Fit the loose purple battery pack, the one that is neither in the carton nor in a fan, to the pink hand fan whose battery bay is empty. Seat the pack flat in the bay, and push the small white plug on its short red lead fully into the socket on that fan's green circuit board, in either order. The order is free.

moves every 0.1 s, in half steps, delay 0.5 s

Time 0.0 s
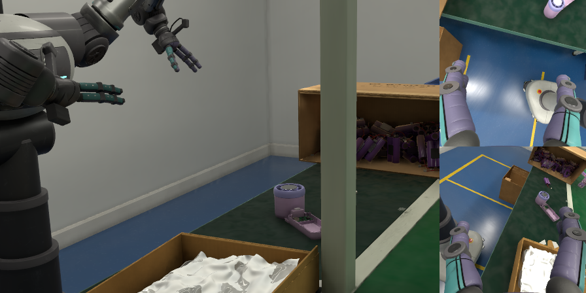C512 R450528467531539587592466481083t500450596i508549597m492549597e391480432 L477527611553579470459494409083t500550596i508451597m492451597e473469577

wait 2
L506502500501504496500
L518508502505508491500
L528514503509512486500
L539518505513516481500e509512505
L552522503515520474500e512518508
L563526501519524469500e511518510
L573528498521524463500e509518511
L582528494523522457500e511522512
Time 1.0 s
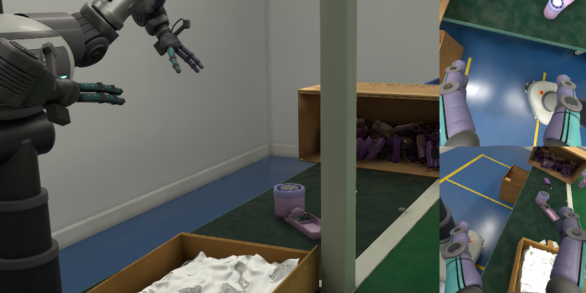C512 R450528467531539587592466481083t500450596i508549597m492549597e391480432 L479528611555578470455498411083t500550596i508451597m492451597e473469578

L591526489527520452500e511524512
L594526484529514447500e512526515
L598522481530506445500
L598516481530498443500
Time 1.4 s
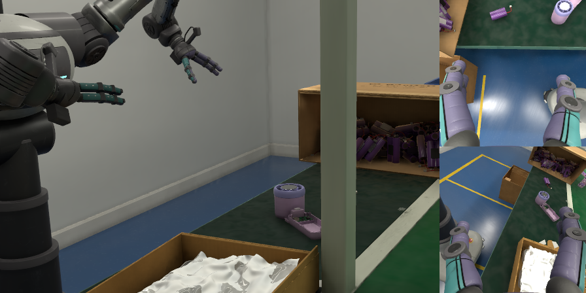C512 R451528467531539587592466481083t500450596i508549597m492549597e391480432 L494534611568567470442523422083t500550596i508451597m492451597e475473580

L596510480530488445500
L589504482526476448500e507530515
L580500487524464453500e505530516
L572498495521454463500e505530516
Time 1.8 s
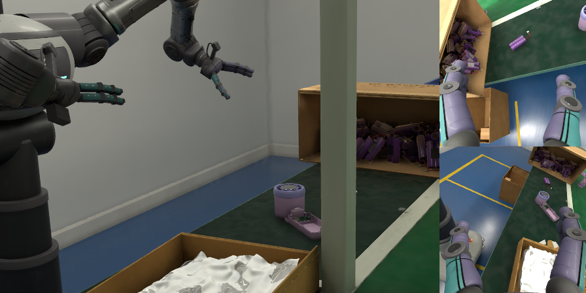C512 R451528467531539587592466481083t500450596i508549597m492549597e391480432 L512539609584547472447555435083t500550596i508451597m492451597e478479583

L561500502515446475500e504526514
L549504506506440487500e504528514
L535510508497438501500e502526513
L525516507489440513500e499524515
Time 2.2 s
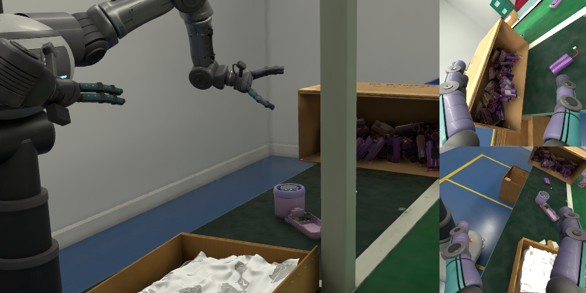C512 R451528467531539587592466481083t500450596i508549597m492549597e391480432 L533540605598514490483582446083t500550596i508451597m492451597e479485586

L516524503479444524500e499524515
L510528497470452532500e497520514
L505528487462462538500e495516515
L504526476455474539500e494518517
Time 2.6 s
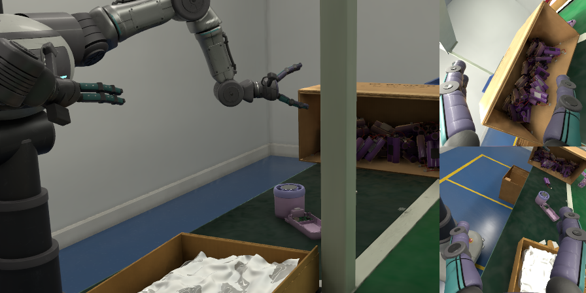C512 R451528467531539587592466481083t500450596i508549597m492549597e391480432 L545540606595499532517587454083t500550596i508451597m492451597e480491589

L504520470449484537500e492514518
L503514465445494532500e492512518
L507504462443502525500e492512518
L510492463445508519500e490512518
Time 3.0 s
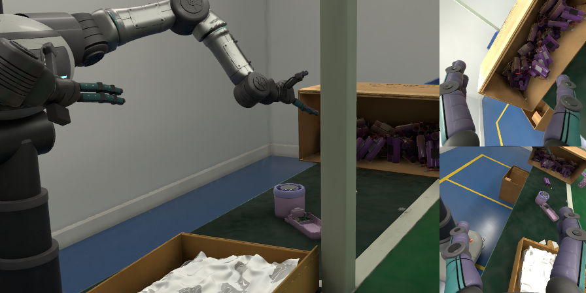C512 R451528467531539587592466481083t500450596i508549597m492549597e391480432 L548546607574524563519582446083t500550596i508451597m492451597e479496592

L512482466447510512500e488508517
L513472468451512502500e487510519
L515466475456514498500e490510516
L515466482462512493500
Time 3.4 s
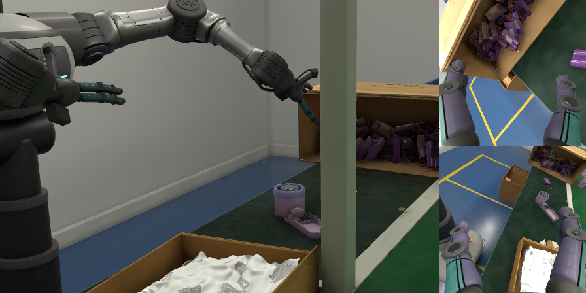C512 R451528467531539587592466482083t500450596i508549597m492549597e391480432 L548551600556564552507559419083t500550596i508451597m492451597e477499596

L511466487469510491500
L509470492475508492500
L508476494481506494500
L505484498489504496500
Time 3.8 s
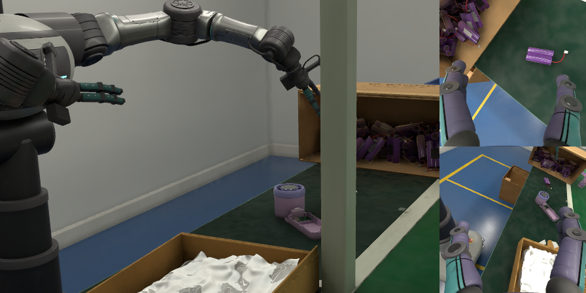C512 R451528467531539587592466481083t500450596i508549597m492549597e391480432 L551547592555582519497524403083t500550596i508451597m492451597e475501600

L501492498
hold
hold
hold
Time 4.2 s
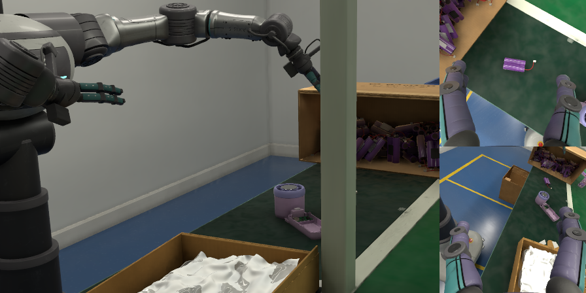C512 R451528467531539587592466481083t500450596i508549597m492549597e391480432 L554540590560580497491503400083t500550596i508451597m492451597e474501601

R500502500 L500504500
R500512500e500514500 L500512500e499518502
R500528500e500528500 L500526500e499532502
R500540500e500540500 L499540502e499540502
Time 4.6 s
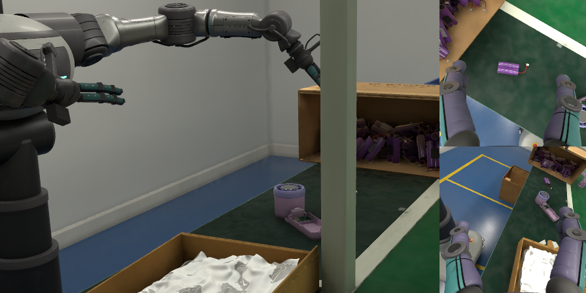C512 R451528467531539587592466481083t500450596i508549597m492549597e391480432 L554538589561579494490500401083t500550596i508451597m492451597e474501602

R500548500e503546499 L500548500e500542500
R498548499e503546499 L500548500e500544500
R498544499e500542500 L500542500e499542502
R499542502e500542500 L500542500e499540502
R499540502e500540500 L500540500e499540502
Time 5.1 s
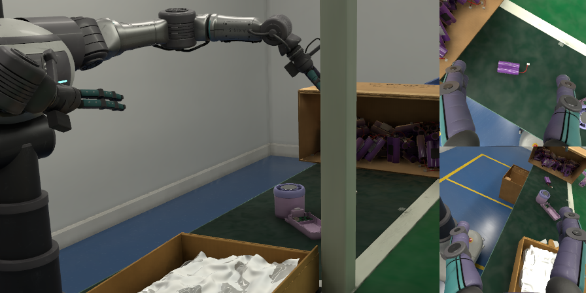C512 R451532467531539587592466481083t500450596i508549597m492549597e391485432 L554543589561579494490500401083t500550596i508451597m492451597e474507602

R500538500e500538500 L500538500e499538502
R500536500e500536500 L499536502e499536502
R500536500e500536500 L500536500e499536502
R500532500e497534501 L500534500e499536502
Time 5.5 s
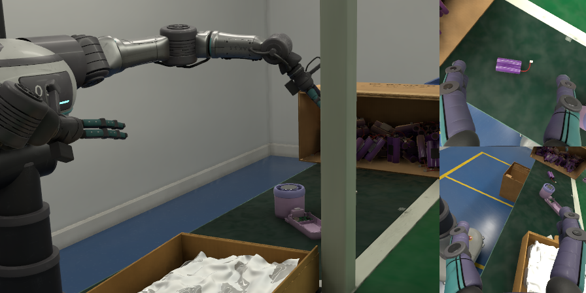C512 R450544467531539587592466481083t500450596i508549597m492549597e391495432 L554554589561579494490500401083t500550596i508451597m492451597e474516602

R498534499e497536501 L500534500e499536502
R498538499e499538502 L498536499e499538502
R500538500e500540500 L498538499e499540502
R500532500e497536501 L500532500e499538502
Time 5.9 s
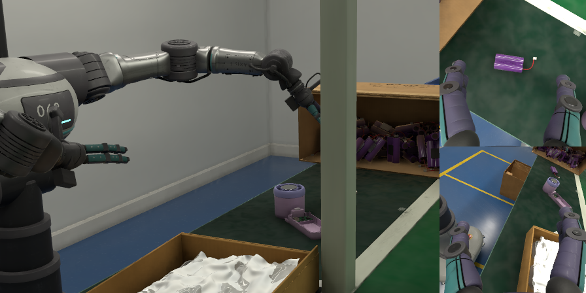C512 R451551467531539587592466481083t500450596i508549597m492549597e391503431 L554561589561579494490500401083t500550596i508451597m492451597e474524602

R500520500e497526503 L500520500e500530500
L500508500
hold
hold
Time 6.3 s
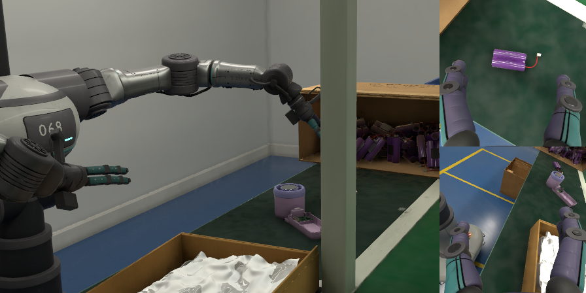C512 R450559467531539587592466481083t500450596i508549597m492549597e391511432 L554569589561579494490500401083t500550596i508451597m492451597e474533602

hold
hold
L513520500500502494500t500498500i500503500m500503500
L525538500498506489500t500495502i500504502m500504502
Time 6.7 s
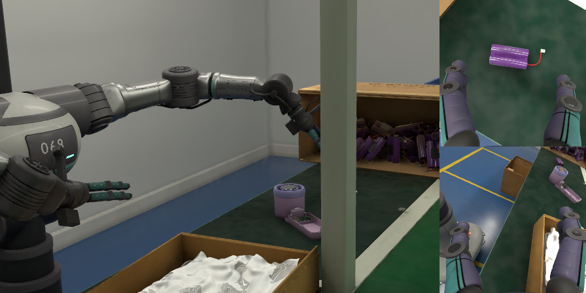C512 R451562467531539587592466481083t500450596i508549597m492549597e391515432 L554573589561579494490500401083t500550596i508451597m492451597e474536602

L531546502498508487500t500481505i500515504m500515504
L531546502498506487500t500498500i500501500m500501500
L531546502498506487500t500490502i500508502m500508502
L529542502498506489500t500480500i500515501m500515501
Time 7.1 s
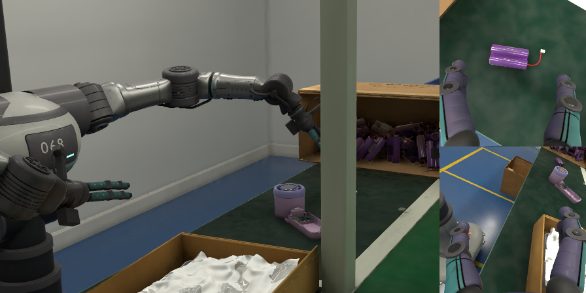C512 R450562467531539587592466481083t500450596i508549597m492549597e391515432 L555575589562578493489500401083t500550596i508451597m492451597e474537601

L516526501498504493500t500504499i500496499m500496499
Lt500495500i500504500m500504500
L500502500t500518495i500488496m500488496
Lt500512496m500493497
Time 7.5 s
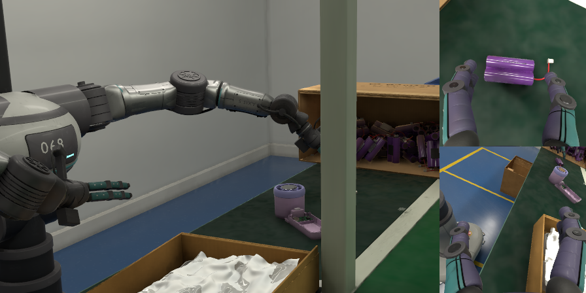C512 R451562467531539587592466481083t500450596i508549597m492549597e391515432 L562584590569572489484500401071t500541599i508458599m492458599e479541595

hold
Lt500503499i500497499m500498499
L500500500t500503500i500496500m500496500
L500504500t500503500i500496500
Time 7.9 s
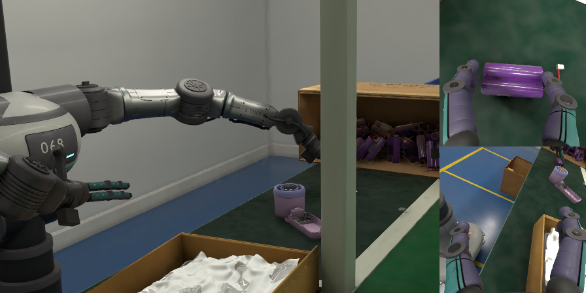C512 R451562467531539587592466481083t500450596i508549597m492549597e391515432 L565588590571569487482500402062t500536599i508462599m492462599e480544592

L500508500
L500512500
L500514500
L501514498
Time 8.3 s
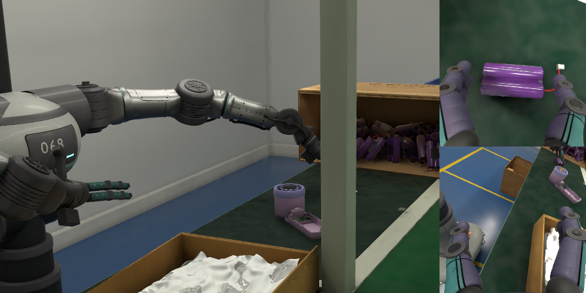C512 R451562467531539587592466481083t500450596i508549597m492549597e391515432 L565588590571569487482500402080t500546596i508455597m492454597e480544592

hold
hold
hold
L497502501t500496500i500504500m500503500
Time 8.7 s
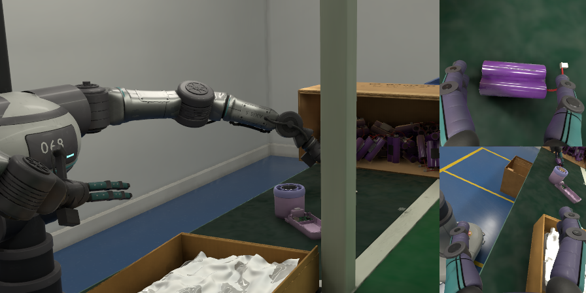C512 R451562467531539587592466481083t500450596i508549597m492549597e391515432 L565590590571569487482500402083t500549596i508451597m492451597e481546591

Lt500495500i500505500m500504500
L500500500t500495500i500505500m500504500
Lt500496500i500505500m500505500
L500500500t500496500i500505500m500505500
Li500505500m500505500
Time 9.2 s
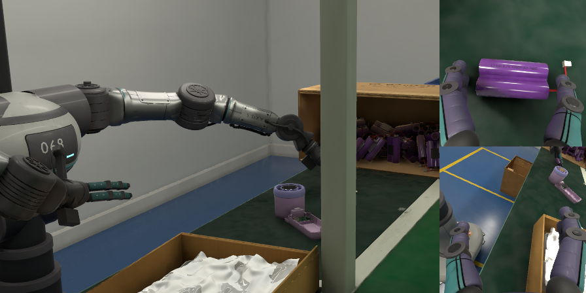C512 R451562467531539587592466481083t500450596i508549597m492549597e391515432 L565592590571569487482500402083t500549596i508452597m492452597e481547591

Lt500497500i500504500m500505500
Lt500498500i500505500m500506500
Lt500498500i500505500m500506501
Lt500498500i500505500m500507501
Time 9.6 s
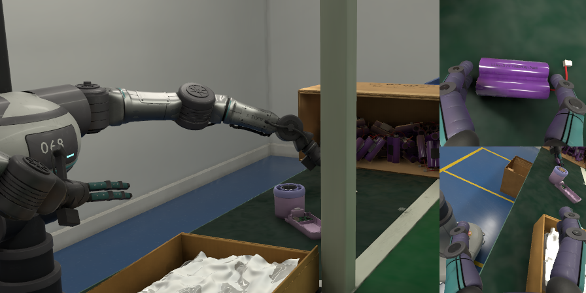C512 R451562467531539587592466481083t500450596i508549597m492549597e391515432 L565592590571569487482500402073t500542596i508460597m492456597e481547591

Lt500497500i500501500m500507501
Lt500502500i500499500
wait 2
Lm500506500
hold
Lm500506501
Lm500507501
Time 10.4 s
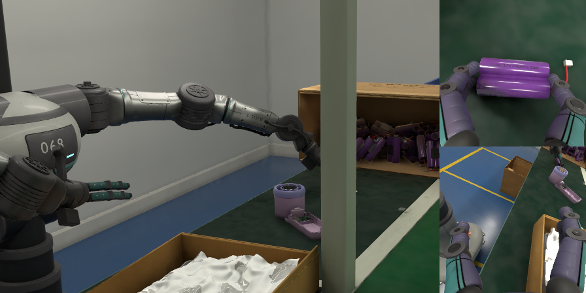C512 R450562467531539587592466481083t500450596i508549597m492549597e391515432 L565592590571569487482500402068t500542596i508463597m492461596e481547591

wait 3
R500500500
hold
hold
Lt500492501i500505501
Lt500483500i500511500m500512500
Lt500476499i500517500m500518500
Li500518499m500519499
Li500519498m500520499
L498498499500502500500t500480498
L494482498500504500500i500519499
L487466495500508500500t500479498
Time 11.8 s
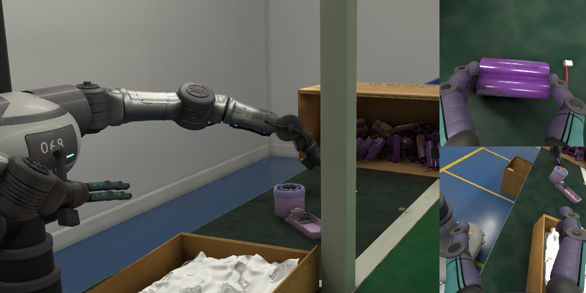C512 R450562467531539587592466481083t500450596i508549597m492549597e391515432 L565592590571569487482500402062t500537597i508464597m492464596e481547591

L468466489498520499500
L450476485498530499500
L444484483500536500500
L443492482500536500500
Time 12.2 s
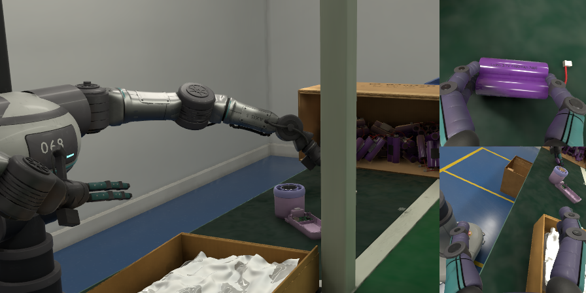C512 R451562467531539587592466481083t500450596i508549597m492549597e391515432 L564590590571569487481500402061t500537596i508465597m492465597e480546592

L443498482500536500500
L444498483500536500500
L444498483500536500500
L444500483500536500500
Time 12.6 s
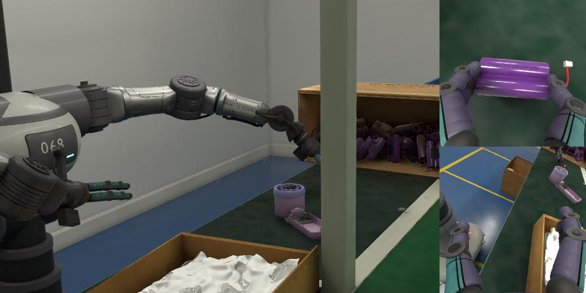C512 R451562467531539587592466482083t500450596i508549597m492549597e391515432 L557585587568569475465500406061t500537596i508465597m492465597e473542603

L444506483498538499500
L445514481498536499500
L455520484500528500500
L468522489499520502500
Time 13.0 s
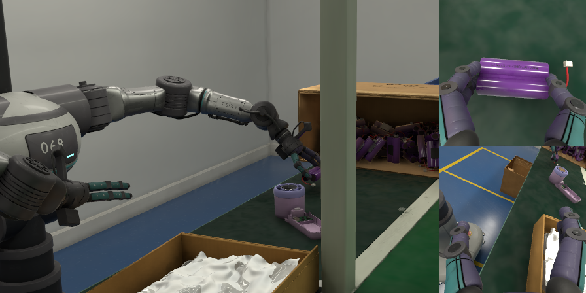C512 R451562467531539587592466482083t500450596i508549597m492549597e391515432 L543585582557569456439501421061t500537596i508465597m492465597e465543610

L483522494499512502500
L494520500
L499512502
hold
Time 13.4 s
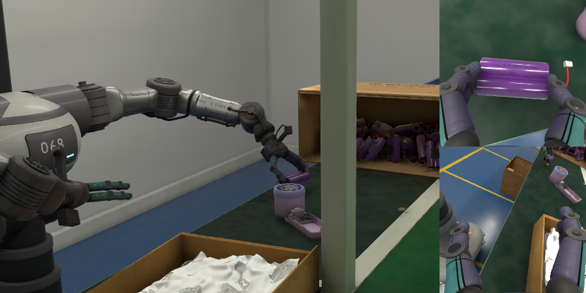C512 R451562467531539587592466482083t500450596i508549597m492549597e391515432 L533587579546569444422500437061t500537596i508465597m492465597e460544614

hold
hold
Lm500517499
Lt500483500i500513500m500513500
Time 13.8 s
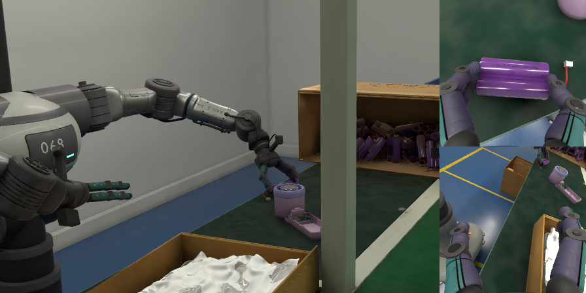C512 R451562467531539587592466481083t500450596i508549597m492549597e391515432 L529592578541569441418500443061t500537596i508465597m492465597e460545614

Lt500494500i500504500m500504500
Lt500501500i500499500m500499500
hold
Li500499500m500499500
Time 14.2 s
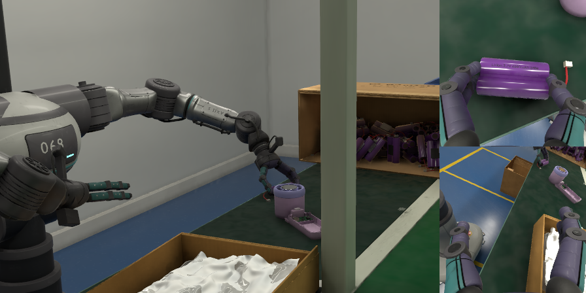C512 R450562467531539587592466481083t500450596i508549597m492549597e391515432 L529592578541569441418500443061t500538596i508465597m492465597e460545614

Lt500500501i500499500m500498500
Lt500502500i500497500m500496500
Lt500506500i500494500m500491500
Lt500507500i500492500m500488500
Lt500504500m500487499
Lm500491499
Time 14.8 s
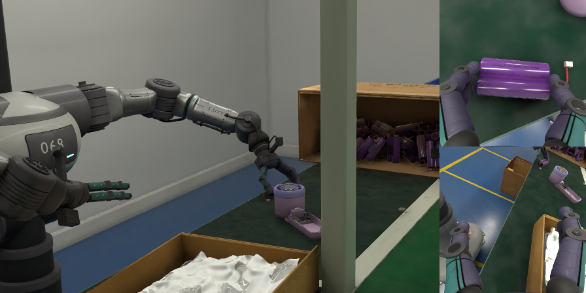C512 R450562467531539587592466481083t500450596i508549597m492549597e391515432 L529592578541569441418500443066t500541596i508463597m492464596e460545614

Lm500499500
Lm500503501
Lm500505501
hold
hold
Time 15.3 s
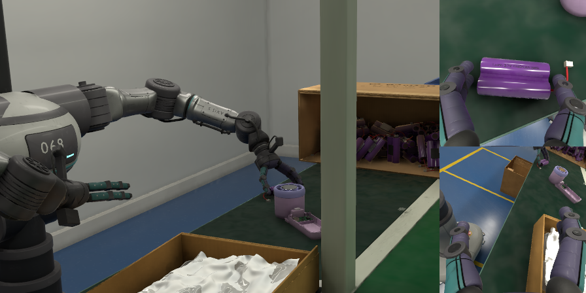C512 R451562467531539587592466481083t500450596i508549597m492549597e391515432 L529592578541569441418500443081t500546596i508456597m492452596e460545614

L498496499
L493480508
L488462517
L488454517501496504500
L491454514501490511500
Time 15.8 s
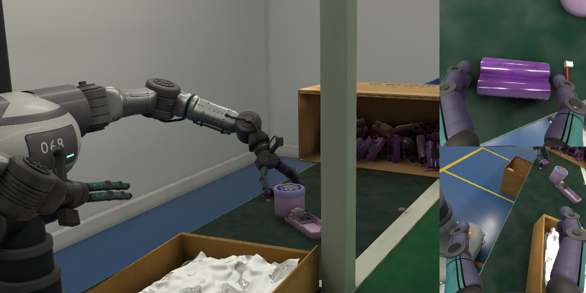C512 R451562467531539587592466481083t500450596i508549597m492549597e391515432 L529592578541569441418500443080t500546596i508455597m492455597e460545614

L498458506502482518500
L502466501503476522500
L503470497502474524500
L503472497502472524500
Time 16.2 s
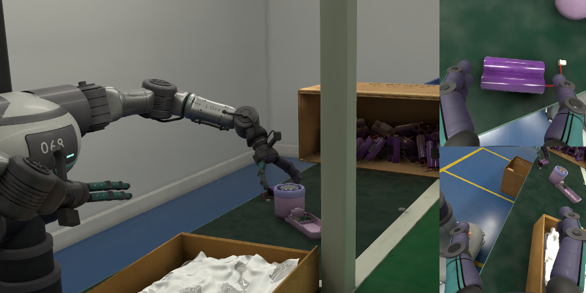C512 R450562467531539587592466481083t500450596i508549597m492549597e391515432 L528586580541569441418500442079t500546596i508455597m492455597e456545616

L503476497504472525500
L506480496504472525500
L506484496503470522500
L504490495504470520500
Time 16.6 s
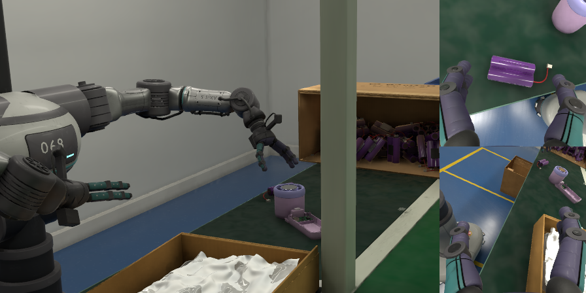C512 R451562467531539587592466481083t500450596i508549597m492549597e391515432 L527578581539576448428490431079t500546596i508455597m492455597e457544616

L503494497504470520500
L503498497506470521500
L504498495506470519500
L504498495506470519500
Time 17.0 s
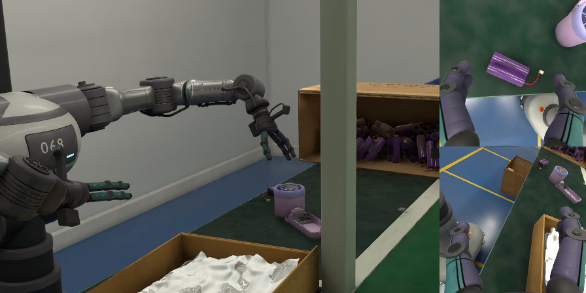C512 R451562467531539587592466481083t500450596i508549597m492549597e391515432 L528574581535584457447480418079t500546596i508455597m492455597e460542613

L505500498507468517500
L505500498507468515500
L503500497507468515500
L503498497507468515500
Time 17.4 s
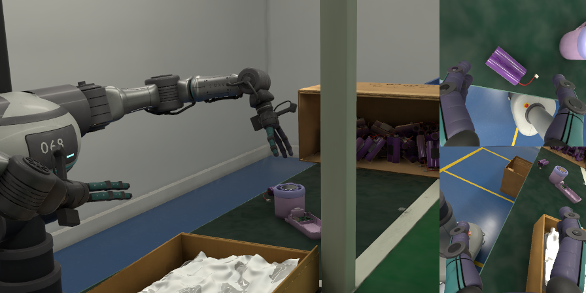C512 R451562467531539587592466481083t500450596i508549597m492549597e391515432 L529573580530590468470477407079t500546596i508455597m492455597e464541611

L504498495508466513500
L503500497509466511500
L503500499509466511500
L501498496509466511500
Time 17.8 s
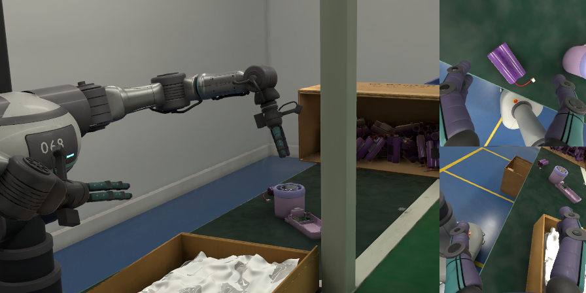C512 R451562467531539587592466481083t500450596i508549597m492549597e391515432 L530573579525595479496479402079t500546596i508455597m492455597e468540607

L501498496509466510500
L501500498510466508500
L502500501512466508500
L503500499510470508500
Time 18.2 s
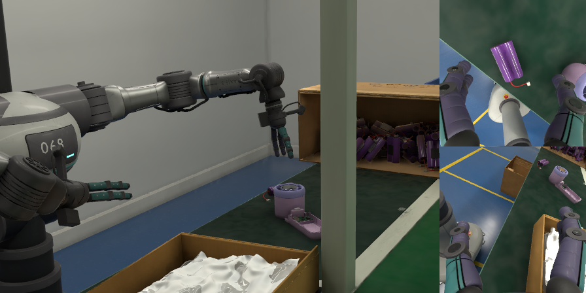C512 R451562467531539587592466481083t500450596i508549597m492549597e391515432 L531573579519598490522486404079t500546596i508455597m492455597e472538604

L501498498506482506500
hold
L498500499500498500500
hold
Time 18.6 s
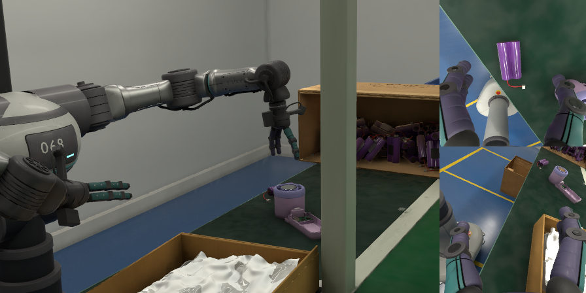C512 R451562467531539587592466481083t500450596i508549597m492549597e391515432 L531573579513599501547495412079t500546596i508455597m492455597e475537600

L500500500
L500504500t500498500i500502500m500501500
L501530503500502500500t500495500i500505500m500505500
L503556503t500492500i500508500m500508500
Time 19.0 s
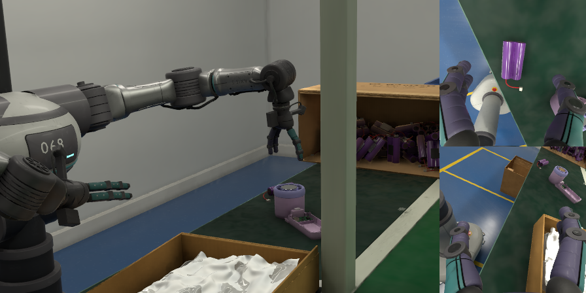C512 R451562467531539587592466481083t500450596i508549597m492549597e391515432 L531573578509599507557500418079t500546596i508455597m492455597e477536598

L503568503500502500500t500490500i500510500m500510500
L503566503500502500500t500494501i500503501m500503501
L501540503t500483501i500514501m500513501
L499514502t500504500i500501500m500501500
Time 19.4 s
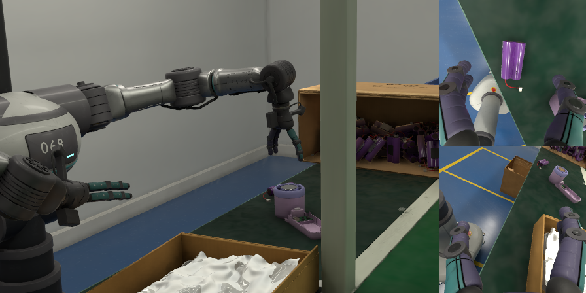C512 R450562467531539587592466481083t500450596i508549597m492549597e391515432 L531575579509599506557500418076t500544596i508457597m492456597e477537598

Lt500502499i500502499m500502499
Lt500504499m500499499
Lt500493499i500507499m500506499
L500500500t500500499i500501500m500500499
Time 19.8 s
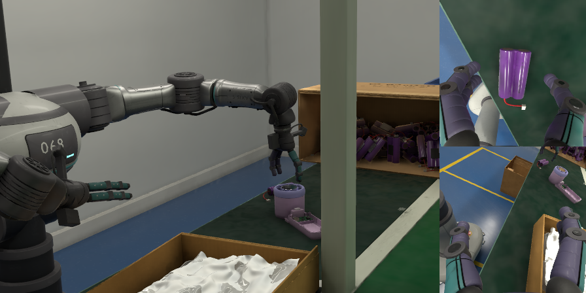C512 R451562467531539587592466481083t500450596i508549597m492549597e391515432 L532588579509599506556500417061t500536597i508464597m492464597e477540598

L503514499t500498500i500502500m500502500e502510501
L503526499500502500500t500496500i500503500m500504500
L500524500t500498500i500499500m500501500
L499516502i500499500
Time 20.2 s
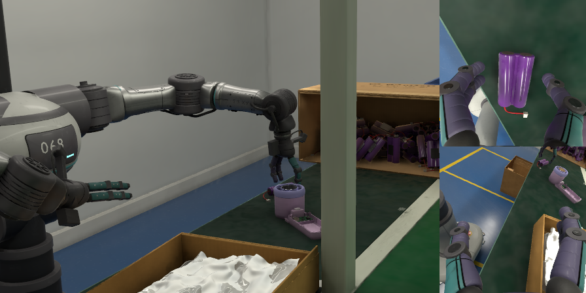C512 R451562467531539587592466481083t500450596i508549597m492549597e391515432 L532588579509599506556500417056t500535597i508468597m492467597e477540598

Li500498500m500498500
hold
L500504500
Lm500497501
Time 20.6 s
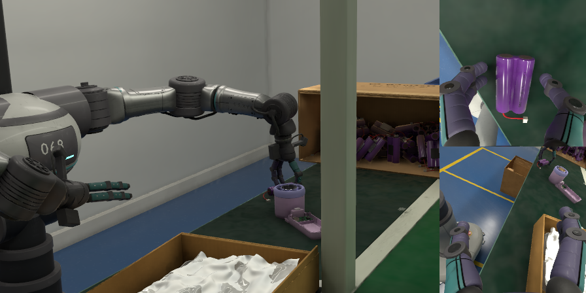C512 R451562467531539587592466481083t500450596i508549597m492549597e391515432 L532592579509599506556500417048t500531596i508472597m492471597e477542597

Lt500498500i500502500m500502501
L499500502t500495500i500505500m500506501
L499496502
L500496500t500496500i500505500
Lt500495500i500505500m500505500
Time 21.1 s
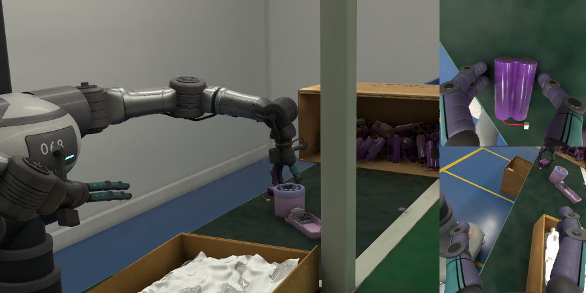C512 R450562467531539587592466481083t500450596i508549597m492549597e391515432 L532593579509599507555501417048t500531596i508470597m492471596e477542597

Lt500495500i500505500m500505500
Lt500495500i500505500m500505500
Lt500501500i500505500m500505500
Lt500499500i500501500m500501500
Lt500490498i500506499m500507499
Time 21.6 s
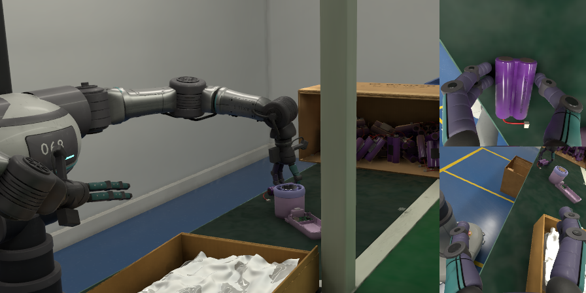C512 R451562467531539587592466481083t500450596i508549597m492549597e391515432 L532592579509599506555500417037t500525596i508476597m492477597e477542597

Lt500480494i500512497m500512497
Lt500475490i500517494m500517494
Lt500477491m500518494
Lt500477491i500519494m500519493
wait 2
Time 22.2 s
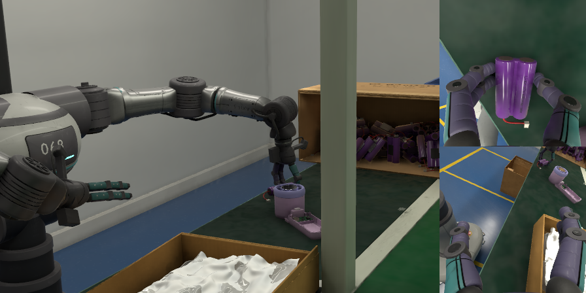C512 R451562467531539587592466481083t500450596i508549597m492549597e391515432 L532592579509599506555500417033t500523596i508479597m492480597e477542597

hold
Re501500498 Le501488498
hold
Re500498500 Le501480496
Le502478494
Le502478494
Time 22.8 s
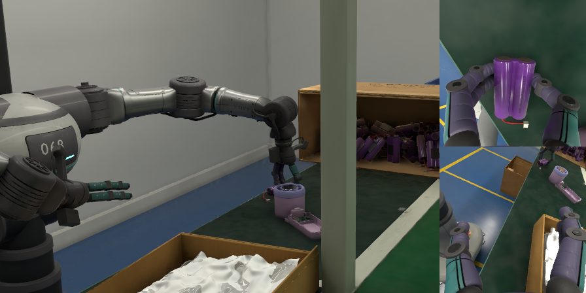C512 R451562467531539587592466481083t500450596i508549597m492549597e391515432 L532592579509599506555500417031t500522596i508479597m492480597e477542597

Le502482494
R503500503 L500496500e500478494
R521504526506508506500 L500482500e499478496
R543510553512518515500 L500466500501502498500e494484504
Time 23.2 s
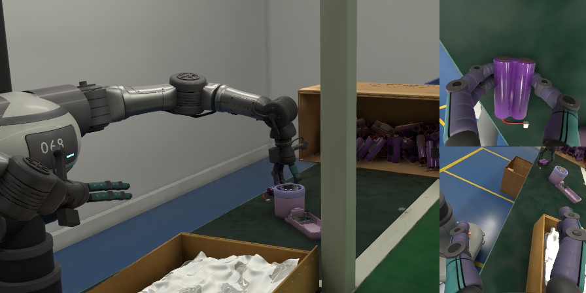C512 R451562467531539587592466481083t500450596i508549597m492549597e391515432 L532592579509599506555500417031t500522596i508480597m492480597e478538597

R557512568514522520500 L499460497502506494500
R559512569514524520500 L498456493505512491500
R557512568517524518500 L498452487507520486500
R557512568517522518500 L499452485508526482500
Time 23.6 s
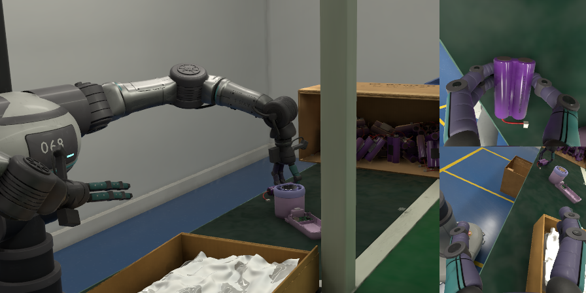C512 R452563469533538587592468479083t500450596i508549597m492549597e392515432 L532591579509599506555500417031t500522596i508480597m492480597e478534595

R559512569514522520500 L500454481509530480500
R559512569514524520500 L500458477508530477500
R557510568515524518500 L499464472506528477500
R557510568515522518500 L500468470505528479500
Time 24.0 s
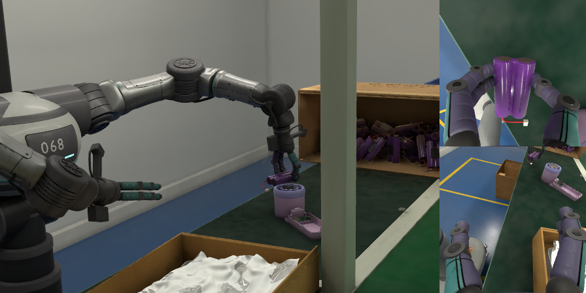C512 R464565482541534585591483463083t500450596i508549597m492549597e404518435 L532583578515599508550500413031t500522596i508480597m492480597e475531598

R558512566515522518500 L501472466503530478500
R558512566515524518500 L502474465503530478500
R554514563515522518500 L500474464501528477500
R551518560513520517500 L500476464500528477500
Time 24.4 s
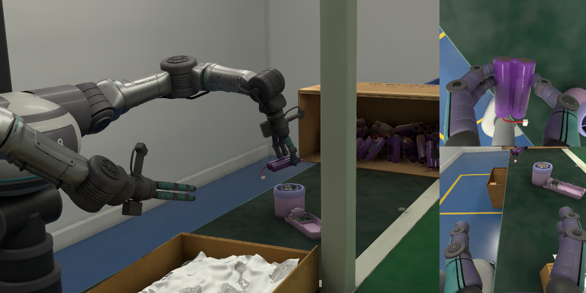C512 R476568497550531581585501447083t500450596i508549597m492549597e416525440 L532573574532594509530499405031t500522596i508480597m492480597e473531602

R548520557512520515500 L502480465500530477500
R546522552512518515500 L502482465498530476500
R544524549512518515500 L502484463495528477500
R543526548511516512500 L502486463495528477500
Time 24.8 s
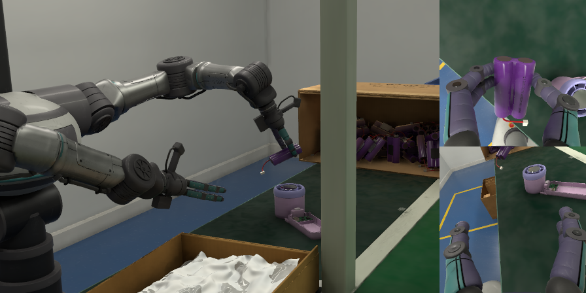C512 R489570511559530575573519435083t500450596i508549597m492549597e426538447 L533567566549587503508499400031t500522596i508480597m492480597e471531603

R541528548511516512500 L500488462495528477500
R538526545509516511500e516532571 L500490462493530478500
R524516529506510508500e510520550 L502492465493530478500
L502492465491528478500
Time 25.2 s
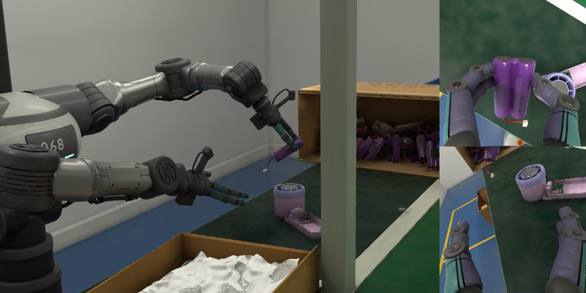C512 R499575523565531569561534428083t500450596i508549597m492549597e432552458 L533563558563577490486498401031t500522596i508480597m492480597e470533605

L502494465490528480500
L501496466489530482500
L502498469488528481500
R500500500 L502500471486528480500
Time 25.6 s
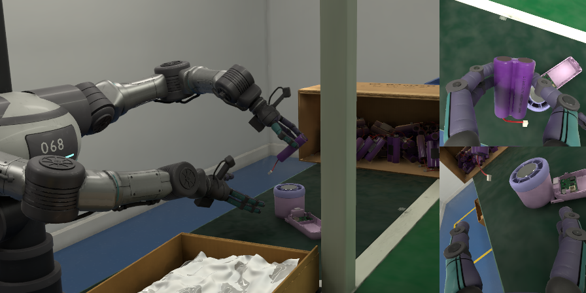C512 R508581533570533564548544424083t500450596i508549597m492549597e435559472 L534561550571565472464498407031t500522596i508480597m492480597e470534606

L502502471483530482500
L503502472482530483500
L503502473484528484500
L501506473484530484500
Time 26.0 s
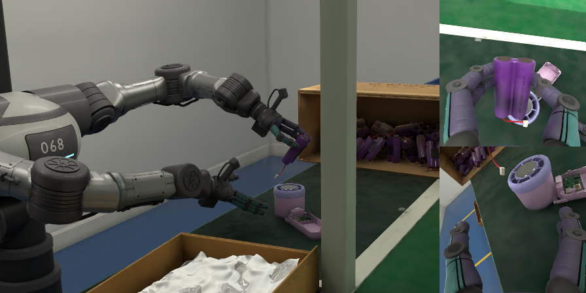C512 R508581534570533564548545424083t500450596i508549597m492549597e435559472 L535559542571551452445498416031t500522596i508480597m492480597e470536606

L502508475482530483500
L506508483480528485500e523466464
L502516488481528487500e526484462
L501518492480528489500
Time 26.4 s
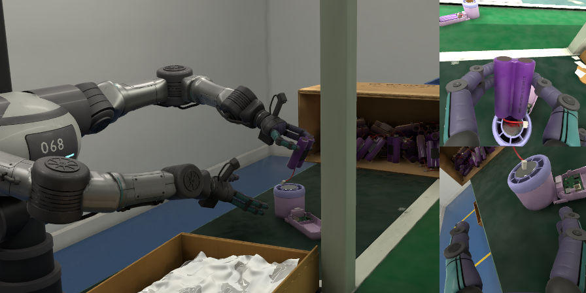C512 R508581534570533564548544424083t500450596i508549597m492549597e435559472 L535560535563533430426498432031t500522596i508480597m492480597e471536605

L500522494480528489500
L500522494482526490500
L499524496487518494500
L498524499492508497500
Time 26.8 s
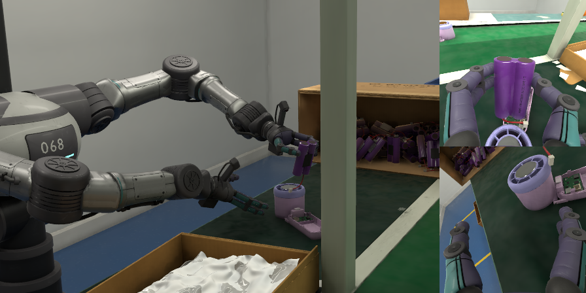C512 R508581534570533564548544424083t500450596i508549597m492549597e435559472 L536562531551518416415499448031t500522596i508480597m492480597e476530597

L500514500
L500504500
hold
hold
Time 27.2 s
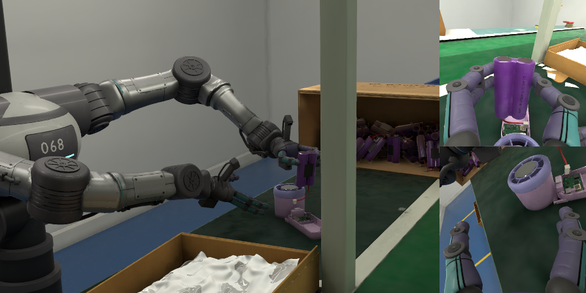C512 R508581534570533564548544424083t500450596i508549597m492549597e435559472 L536567529534503406406500466031t500522596i508480597m492480597e481534590

hold
hold
hold
L499502502494500500500
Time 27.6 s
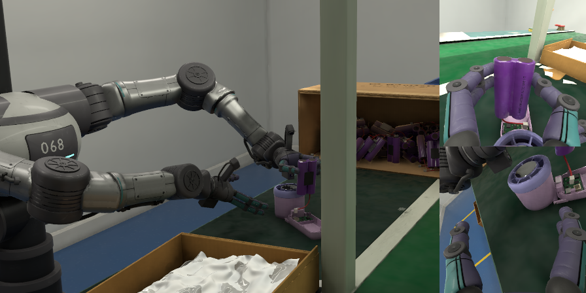C512 R508581534570533564548544424083t500450596i508549597m492549597e435559472 L536569529533501406406500467031t500522596i508480597m492480597e482535589

L501506503487500500500
L502508505485500501500
L502508505485500501500
hold
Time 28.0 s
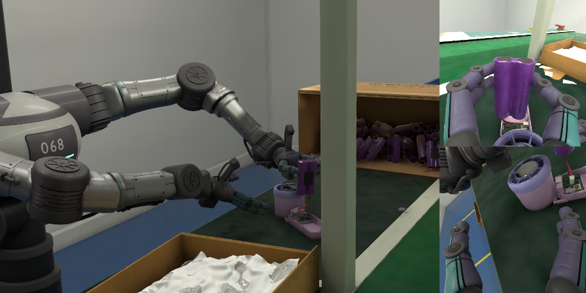C512 R508581534570533564548544424083t500450596i508549597m492549597e435559472 L536569529533501406406500467031t500522596i508480597m492480597e482535589

hold
hold
hold
L499500502499500497500
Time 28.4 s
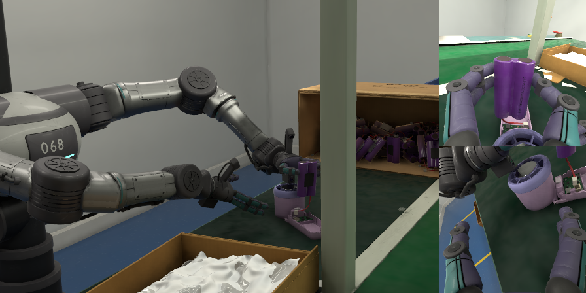C512 R508581534570533564548544424083t500450596i508549597m492549597e435559472 L536571530533492406406496467031t500522596i508480597m492480597e483539588

L497502501499502496500
L494504500498502493500
L494504500499500491500
L496502501501500492500
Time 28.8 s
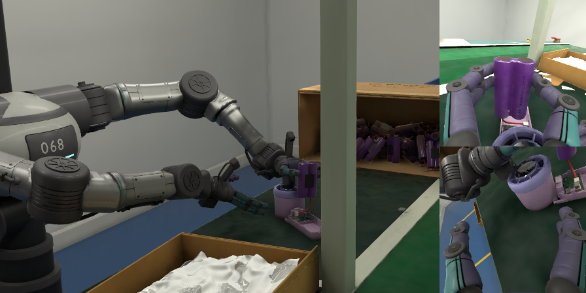C512 R508581534570533564548544424083t500450596i508549597m492549597e435559472 L536571530533491406406496467031t500522596i508480597m492480597e483540588

L496500499502500494500
L498498495
L498498499501500498500
L497500503
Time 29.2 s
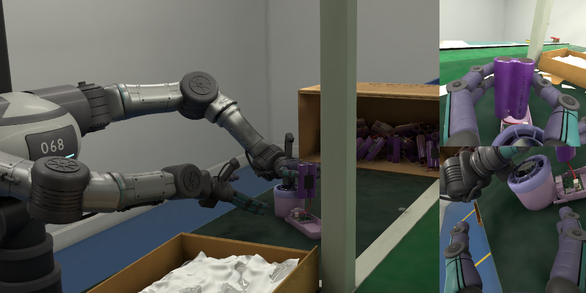C512 R508581534570533564548544424083t500450596i508549597m492549597e435559472 L536572530532488406405499468031t500522596i508480597m492480597e483541587

L497500501501500498500
L499498496501500496500
L499498497
L495500502
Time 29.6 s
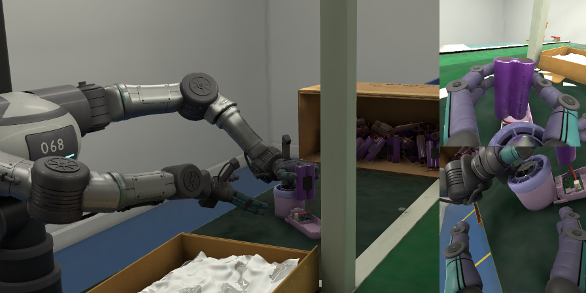C512 R508581534570533564548544424083t500450596i508549597m492549597e435559472 L535572530532488406405503468031t500522596i508480597m492480597e483541588

L496500501501500498500
L499500496
L501500496501500498500
L499500502
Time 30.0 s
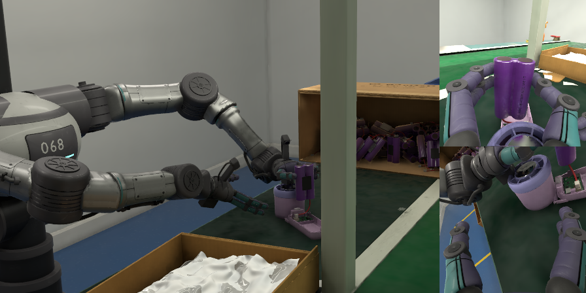C512 R508581534570533564548544424083t500450596i508549597m492549597e435559472 L535572530531488406405505468031t500522596i508480597m492480597e483541588

L499502502501500503500
L501502498502500505500
hold
hold
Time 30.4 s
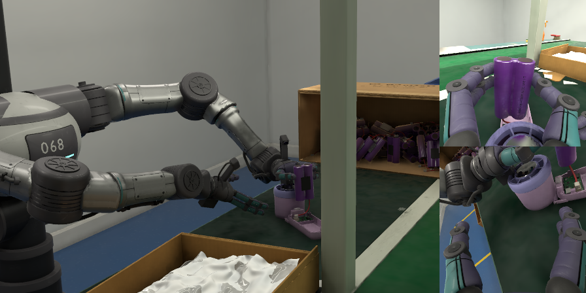C512 R508581534570533564548544424083t500450596i508549597m492549597e435559472 L534572529531488406405506468031t500522596i508480597m492480597e483541588

hold
L503500491515500505500
L505500480530498510500
L504500476538498513500
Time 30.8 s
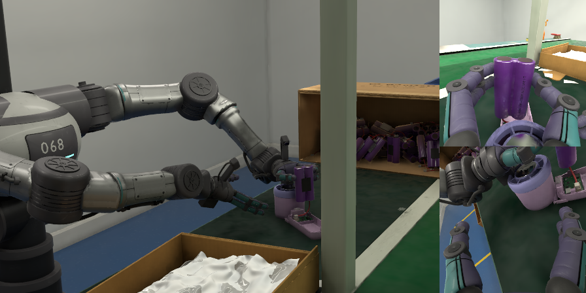C512 R508581534570533564548544424083t500450596i508549597m492549597e435559472 L535573529532490406405505468031t500522596i508480597m492480597e483541588

L504502476538500513500
L506504477536500512500
L506504477536500512500
L505506479538500513500
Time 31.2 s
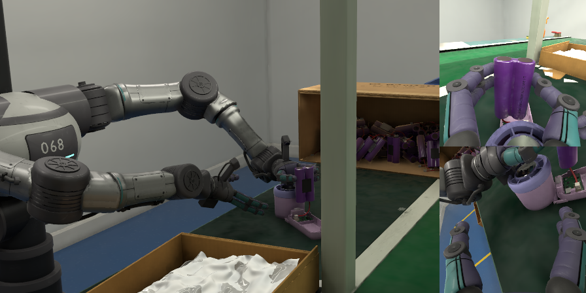C512 R508581534570533564548544424083t500450596i508549597m492549597e435559472 L535573527532502405405504468031t500522596i508480597m492480597e483537587

L505508479538498513500t500478492m500520493
L505510480536498512500
L502510482536500512500
L504512482538500513500
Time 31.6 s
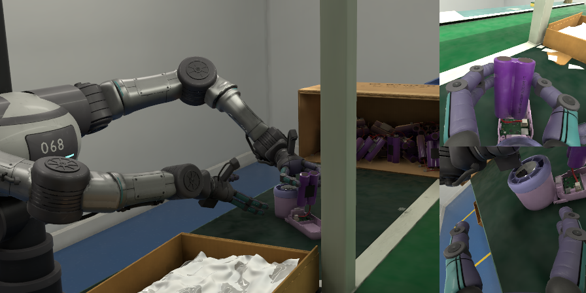C512 R508581534570533564548544424083t500450596i508549597m492549597e435559472 L536574523531527409405504469031t500522596i508480597m492480597e484529582

L504512482538498513500
L502514482536498512500
L501516484536500512500
L502518488534500512500
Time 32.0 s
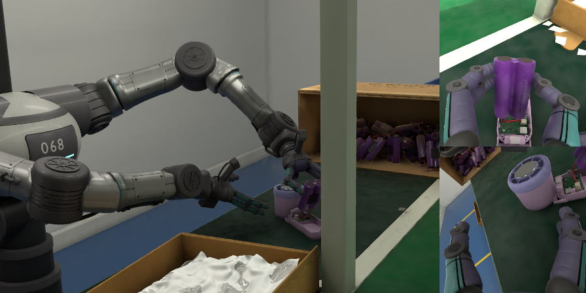C512 R508581534570533564548544424083t500450596i508549597m492549597e435559472 L537577518527557422405503469031t500522596i508480597m492480597e484521569

L501518490532498511500
L501518492526498511500
L498518493518498508500
L498518495513500506500
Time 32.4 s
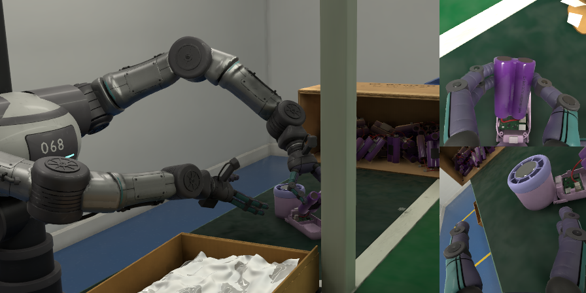C512 R508581534570533564548544424083t500450596i508549597m492549597e435559472 L538580515522576438405502469031t500522596i508480597m492480597e483519553

L498516495511500504500
L499510497508500503500
hold
hold
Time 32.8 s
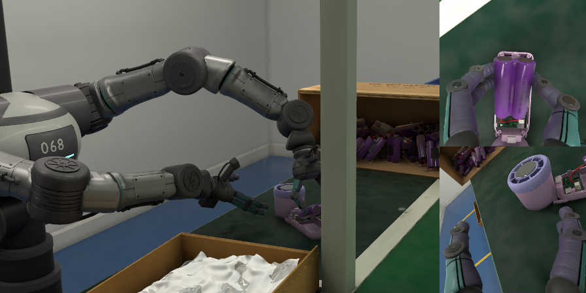C512 R508581534570533564548544424083t500450596i508549597m492549597e435559472 L538585513514589458405501469031t500522596i508480597m492480597e482525543

hold
L499500502
L499500504
L499500504
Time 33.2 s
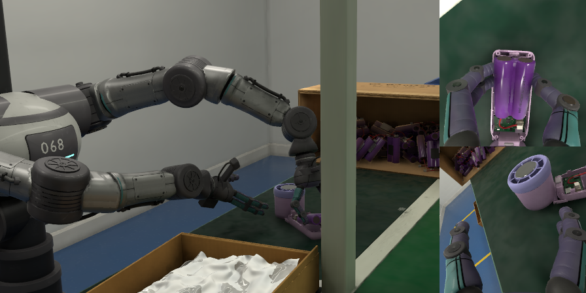C512 R508581534570533564548544424083t500450596i508549597m492549597e435559472 L538588513512592463405500469031t500522596i508480597m492480597e483528541

hold
hold
Lt500483495i500515496m500515495
Lt500494499i500505499m500505499
Lt500501500i500499500m500499500
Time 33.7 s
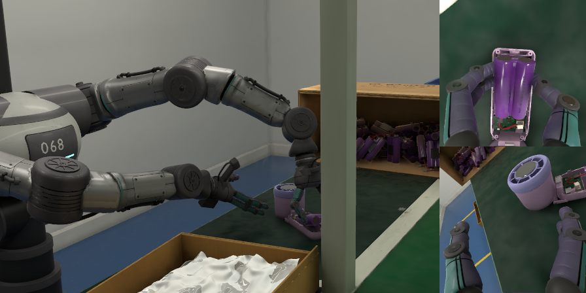C512 R508581534570533564548544424083t500450596i508549597m492549597e435559472 L538588513512592462405500469031t500522596i508480597m492480597e483527541

hold
Li500499500m500499500
Lt500500499i500499500m500499500
Lt500502500i500497500m500497500
Lt500507500i500493500m500493500
L500498500t500510501i500490500m500490500
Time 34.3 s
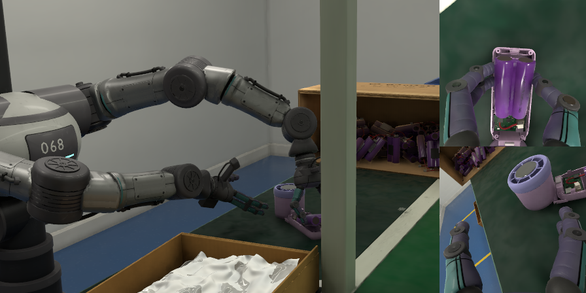C512 R508581534570533564548544424083t500450596i508549597m492549597e435559472 L538588513512592462405500469034t500524596i508478597m492479597e483527541

Lt500508500
hold
hold
hold
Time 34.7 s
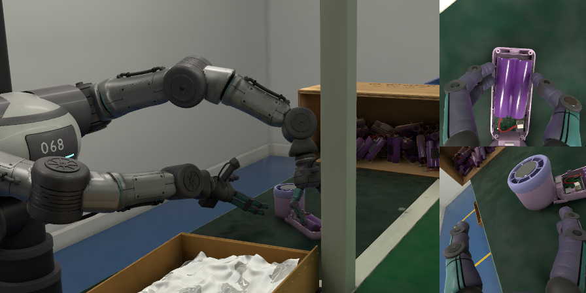C512 R508581534570533564548544424083t500450596i508549597m492549597e435559472 L538588513512592462405500469036t500524596i508477597m492477597e483527541

hold
hold
hold
L499496502
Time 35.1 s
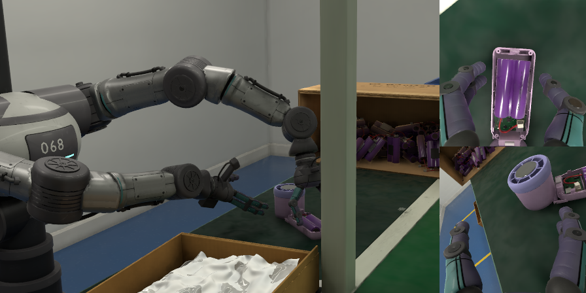C512 R508581534570533564548544424083t500450596i508549597m492549597e435559472 L538588513512592462405500469054t500533596i508468597m492468597e483527542

L499490510504500501500
L500484519508498503500
L500482525508498503500
L500484530509500503500
L500492536513500505500
L501498540515498505500
L500502542515498505500
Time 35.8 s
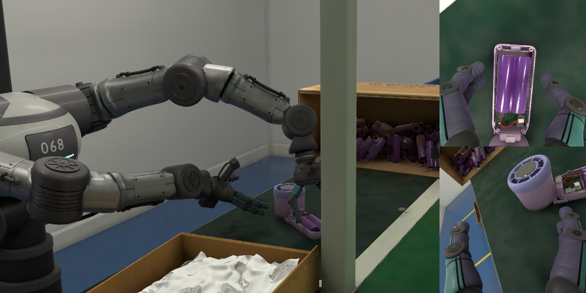C512 R508581534570533564548544424083t500450596i508549597m492549597e435559472 L538586516511593466405500468054t500533596i508468597m492468597e482526542

L501502540513498505500
L500502525508498503500
hold
hold
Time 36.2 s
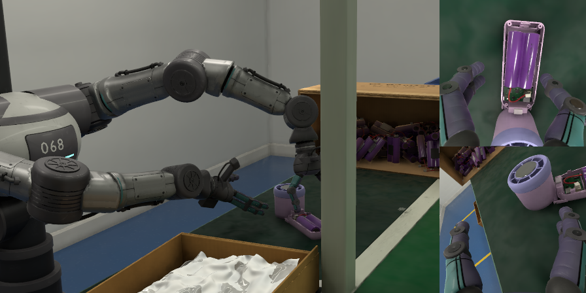C512 R508581534570533564548544424083t500450596i508549597m492549597e435559472 L538584523509596473405500468054t500533596i508468597m492468597e482525543

L500498500
L500500500
L503508499
L505516498
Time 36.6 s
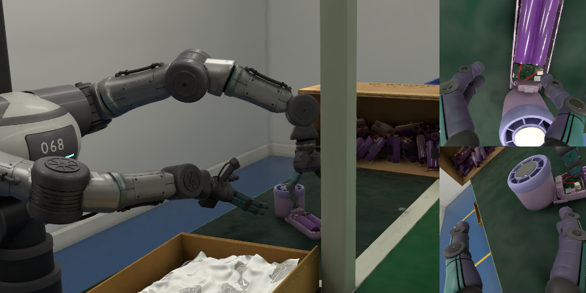C512 R508581534570533564548544424083t500450596i508549597m492549597e435559472 L538585529507598480406500467054t500533596i508468597m492468597e483525544

L504518499
L504514499
L504510499
L502510501
L502512501
L502516501t500498501
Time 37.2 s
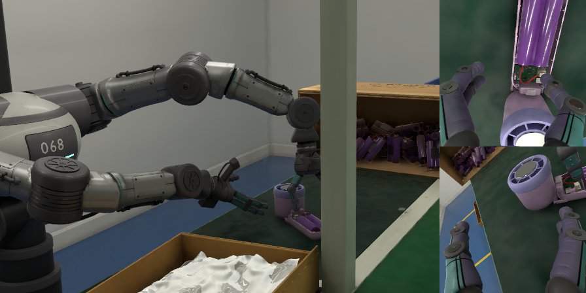C512 R508581534570533564548544424083t500450596i508549597m492549597e435559472 L539587528507598480406500467054t500533596i508468597m492468597e484528544

L502518501503500499500t500497501
L502518501t500496502
hold
L502514501t500495502
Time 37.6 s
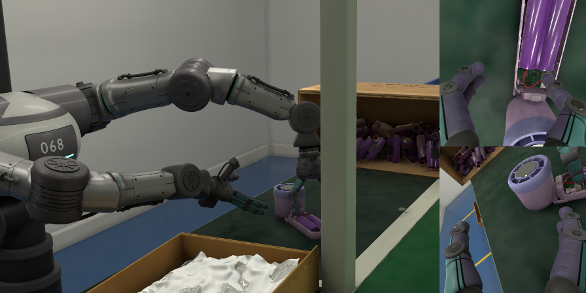C512 R508581534570533564548544424083t500450596i508549597m492549597e435559472 L539588528507598479406499467056t500535595i508468597m492468597e484530545

L500504500t500494502
L496492499
L497470497t500494501
L499452496t500498500
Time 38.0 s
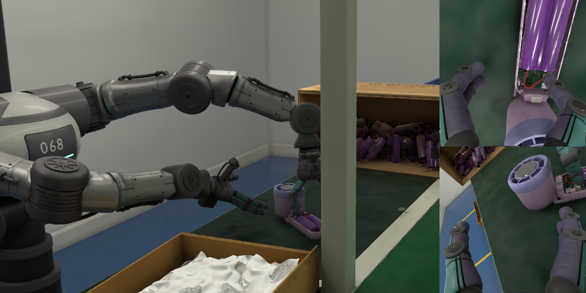C512 R508581534570533564548544424083t500450596i508549597m492549597e435559472 L540589528506598479406499467057t500536595i508468597m492468597e485531545

L501464496t500502499
hold
Lt500503499
hold
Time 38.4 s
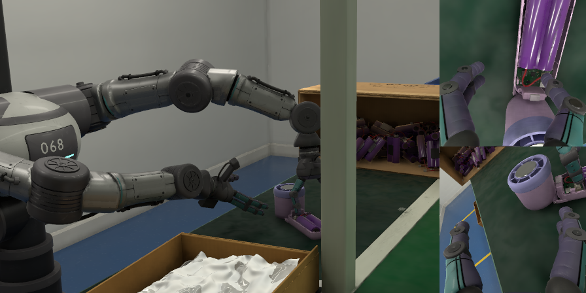C512 R508581534570533564548544424083t500450596i508549597m492549597e435559472 L539587528506598480406499467053t500532597i508468597m492468597e484528544

R496496499 L498494499t500503500i500498500m500498500
R487478489 L497470501t500505500i500495500m500495500
R474456476 L497442501t500508500i500492500m500492500
R468446470 L494430504
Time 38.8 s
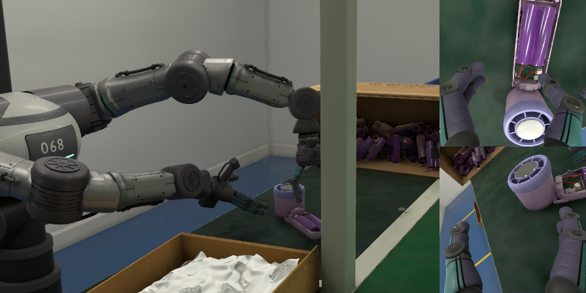C512 R508581534570533564548544424083t500450596i508549597m492549597e435559472 L539582528507598480406500467054t500533596i508468597m492468597e483525544

R468446470 L489428509
R467446472 L481430512
R469450474 L476438513e475454498
R481468483 L485462507
L495486502
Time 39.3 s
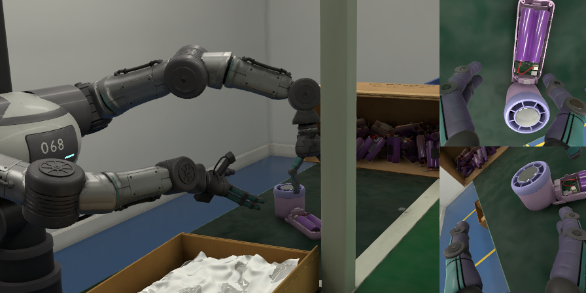C512 R504575530570533563548544424083t500450596i508549597m492549597e433558464 L539573528507598480406500467065t500539596i508462597m492462597e481520545

R498498499
hold
hold
hold
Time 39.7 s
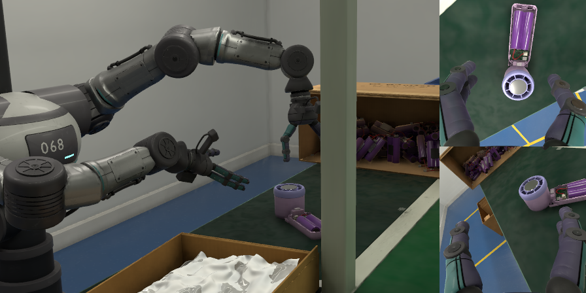C512 R498564524570533563548544424083t500450596i508549597m492549597e430555456 L535560530507598480406500467070t500541596i508460597m492460597e477511545

hold
hold
hold
hold
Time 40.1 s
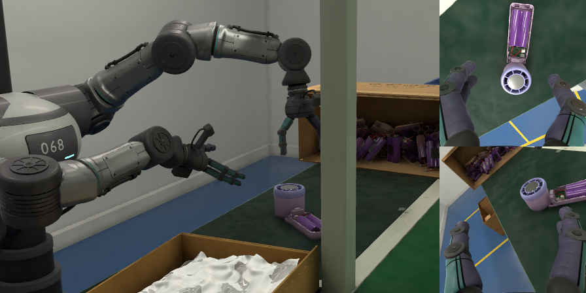C512 R498564524570533563548544424083t500450596i508549597m492549597e430554456 L535559530507598480406500467070t500541596i508460597m492460597e477511545

hold
hold
hold
hold
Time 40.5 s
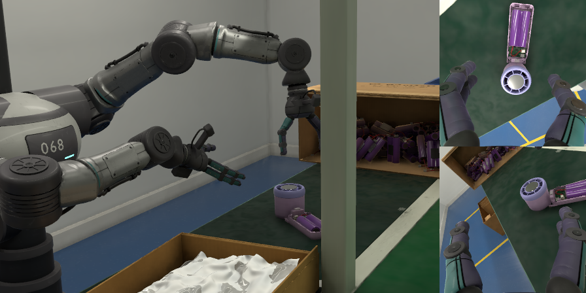C512 R498564524570533564548544424083t500450596i508549597m492549597e430554456 L535559530507598480406500467070t500541596i508460597m492460597e477511545

hold
hold
hold
hold
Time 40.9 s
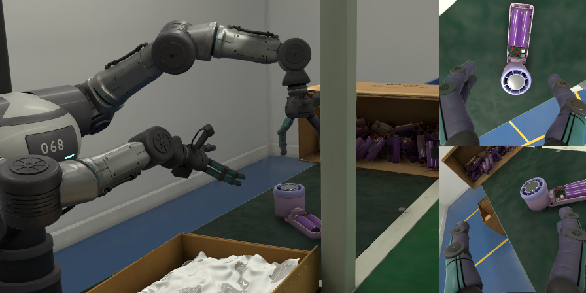C512 R498564524570533564548544424083t500450596i508549597m492549597e430554456 L535559530507598480406500467070t500541596i508460597m492460597e477511545

done
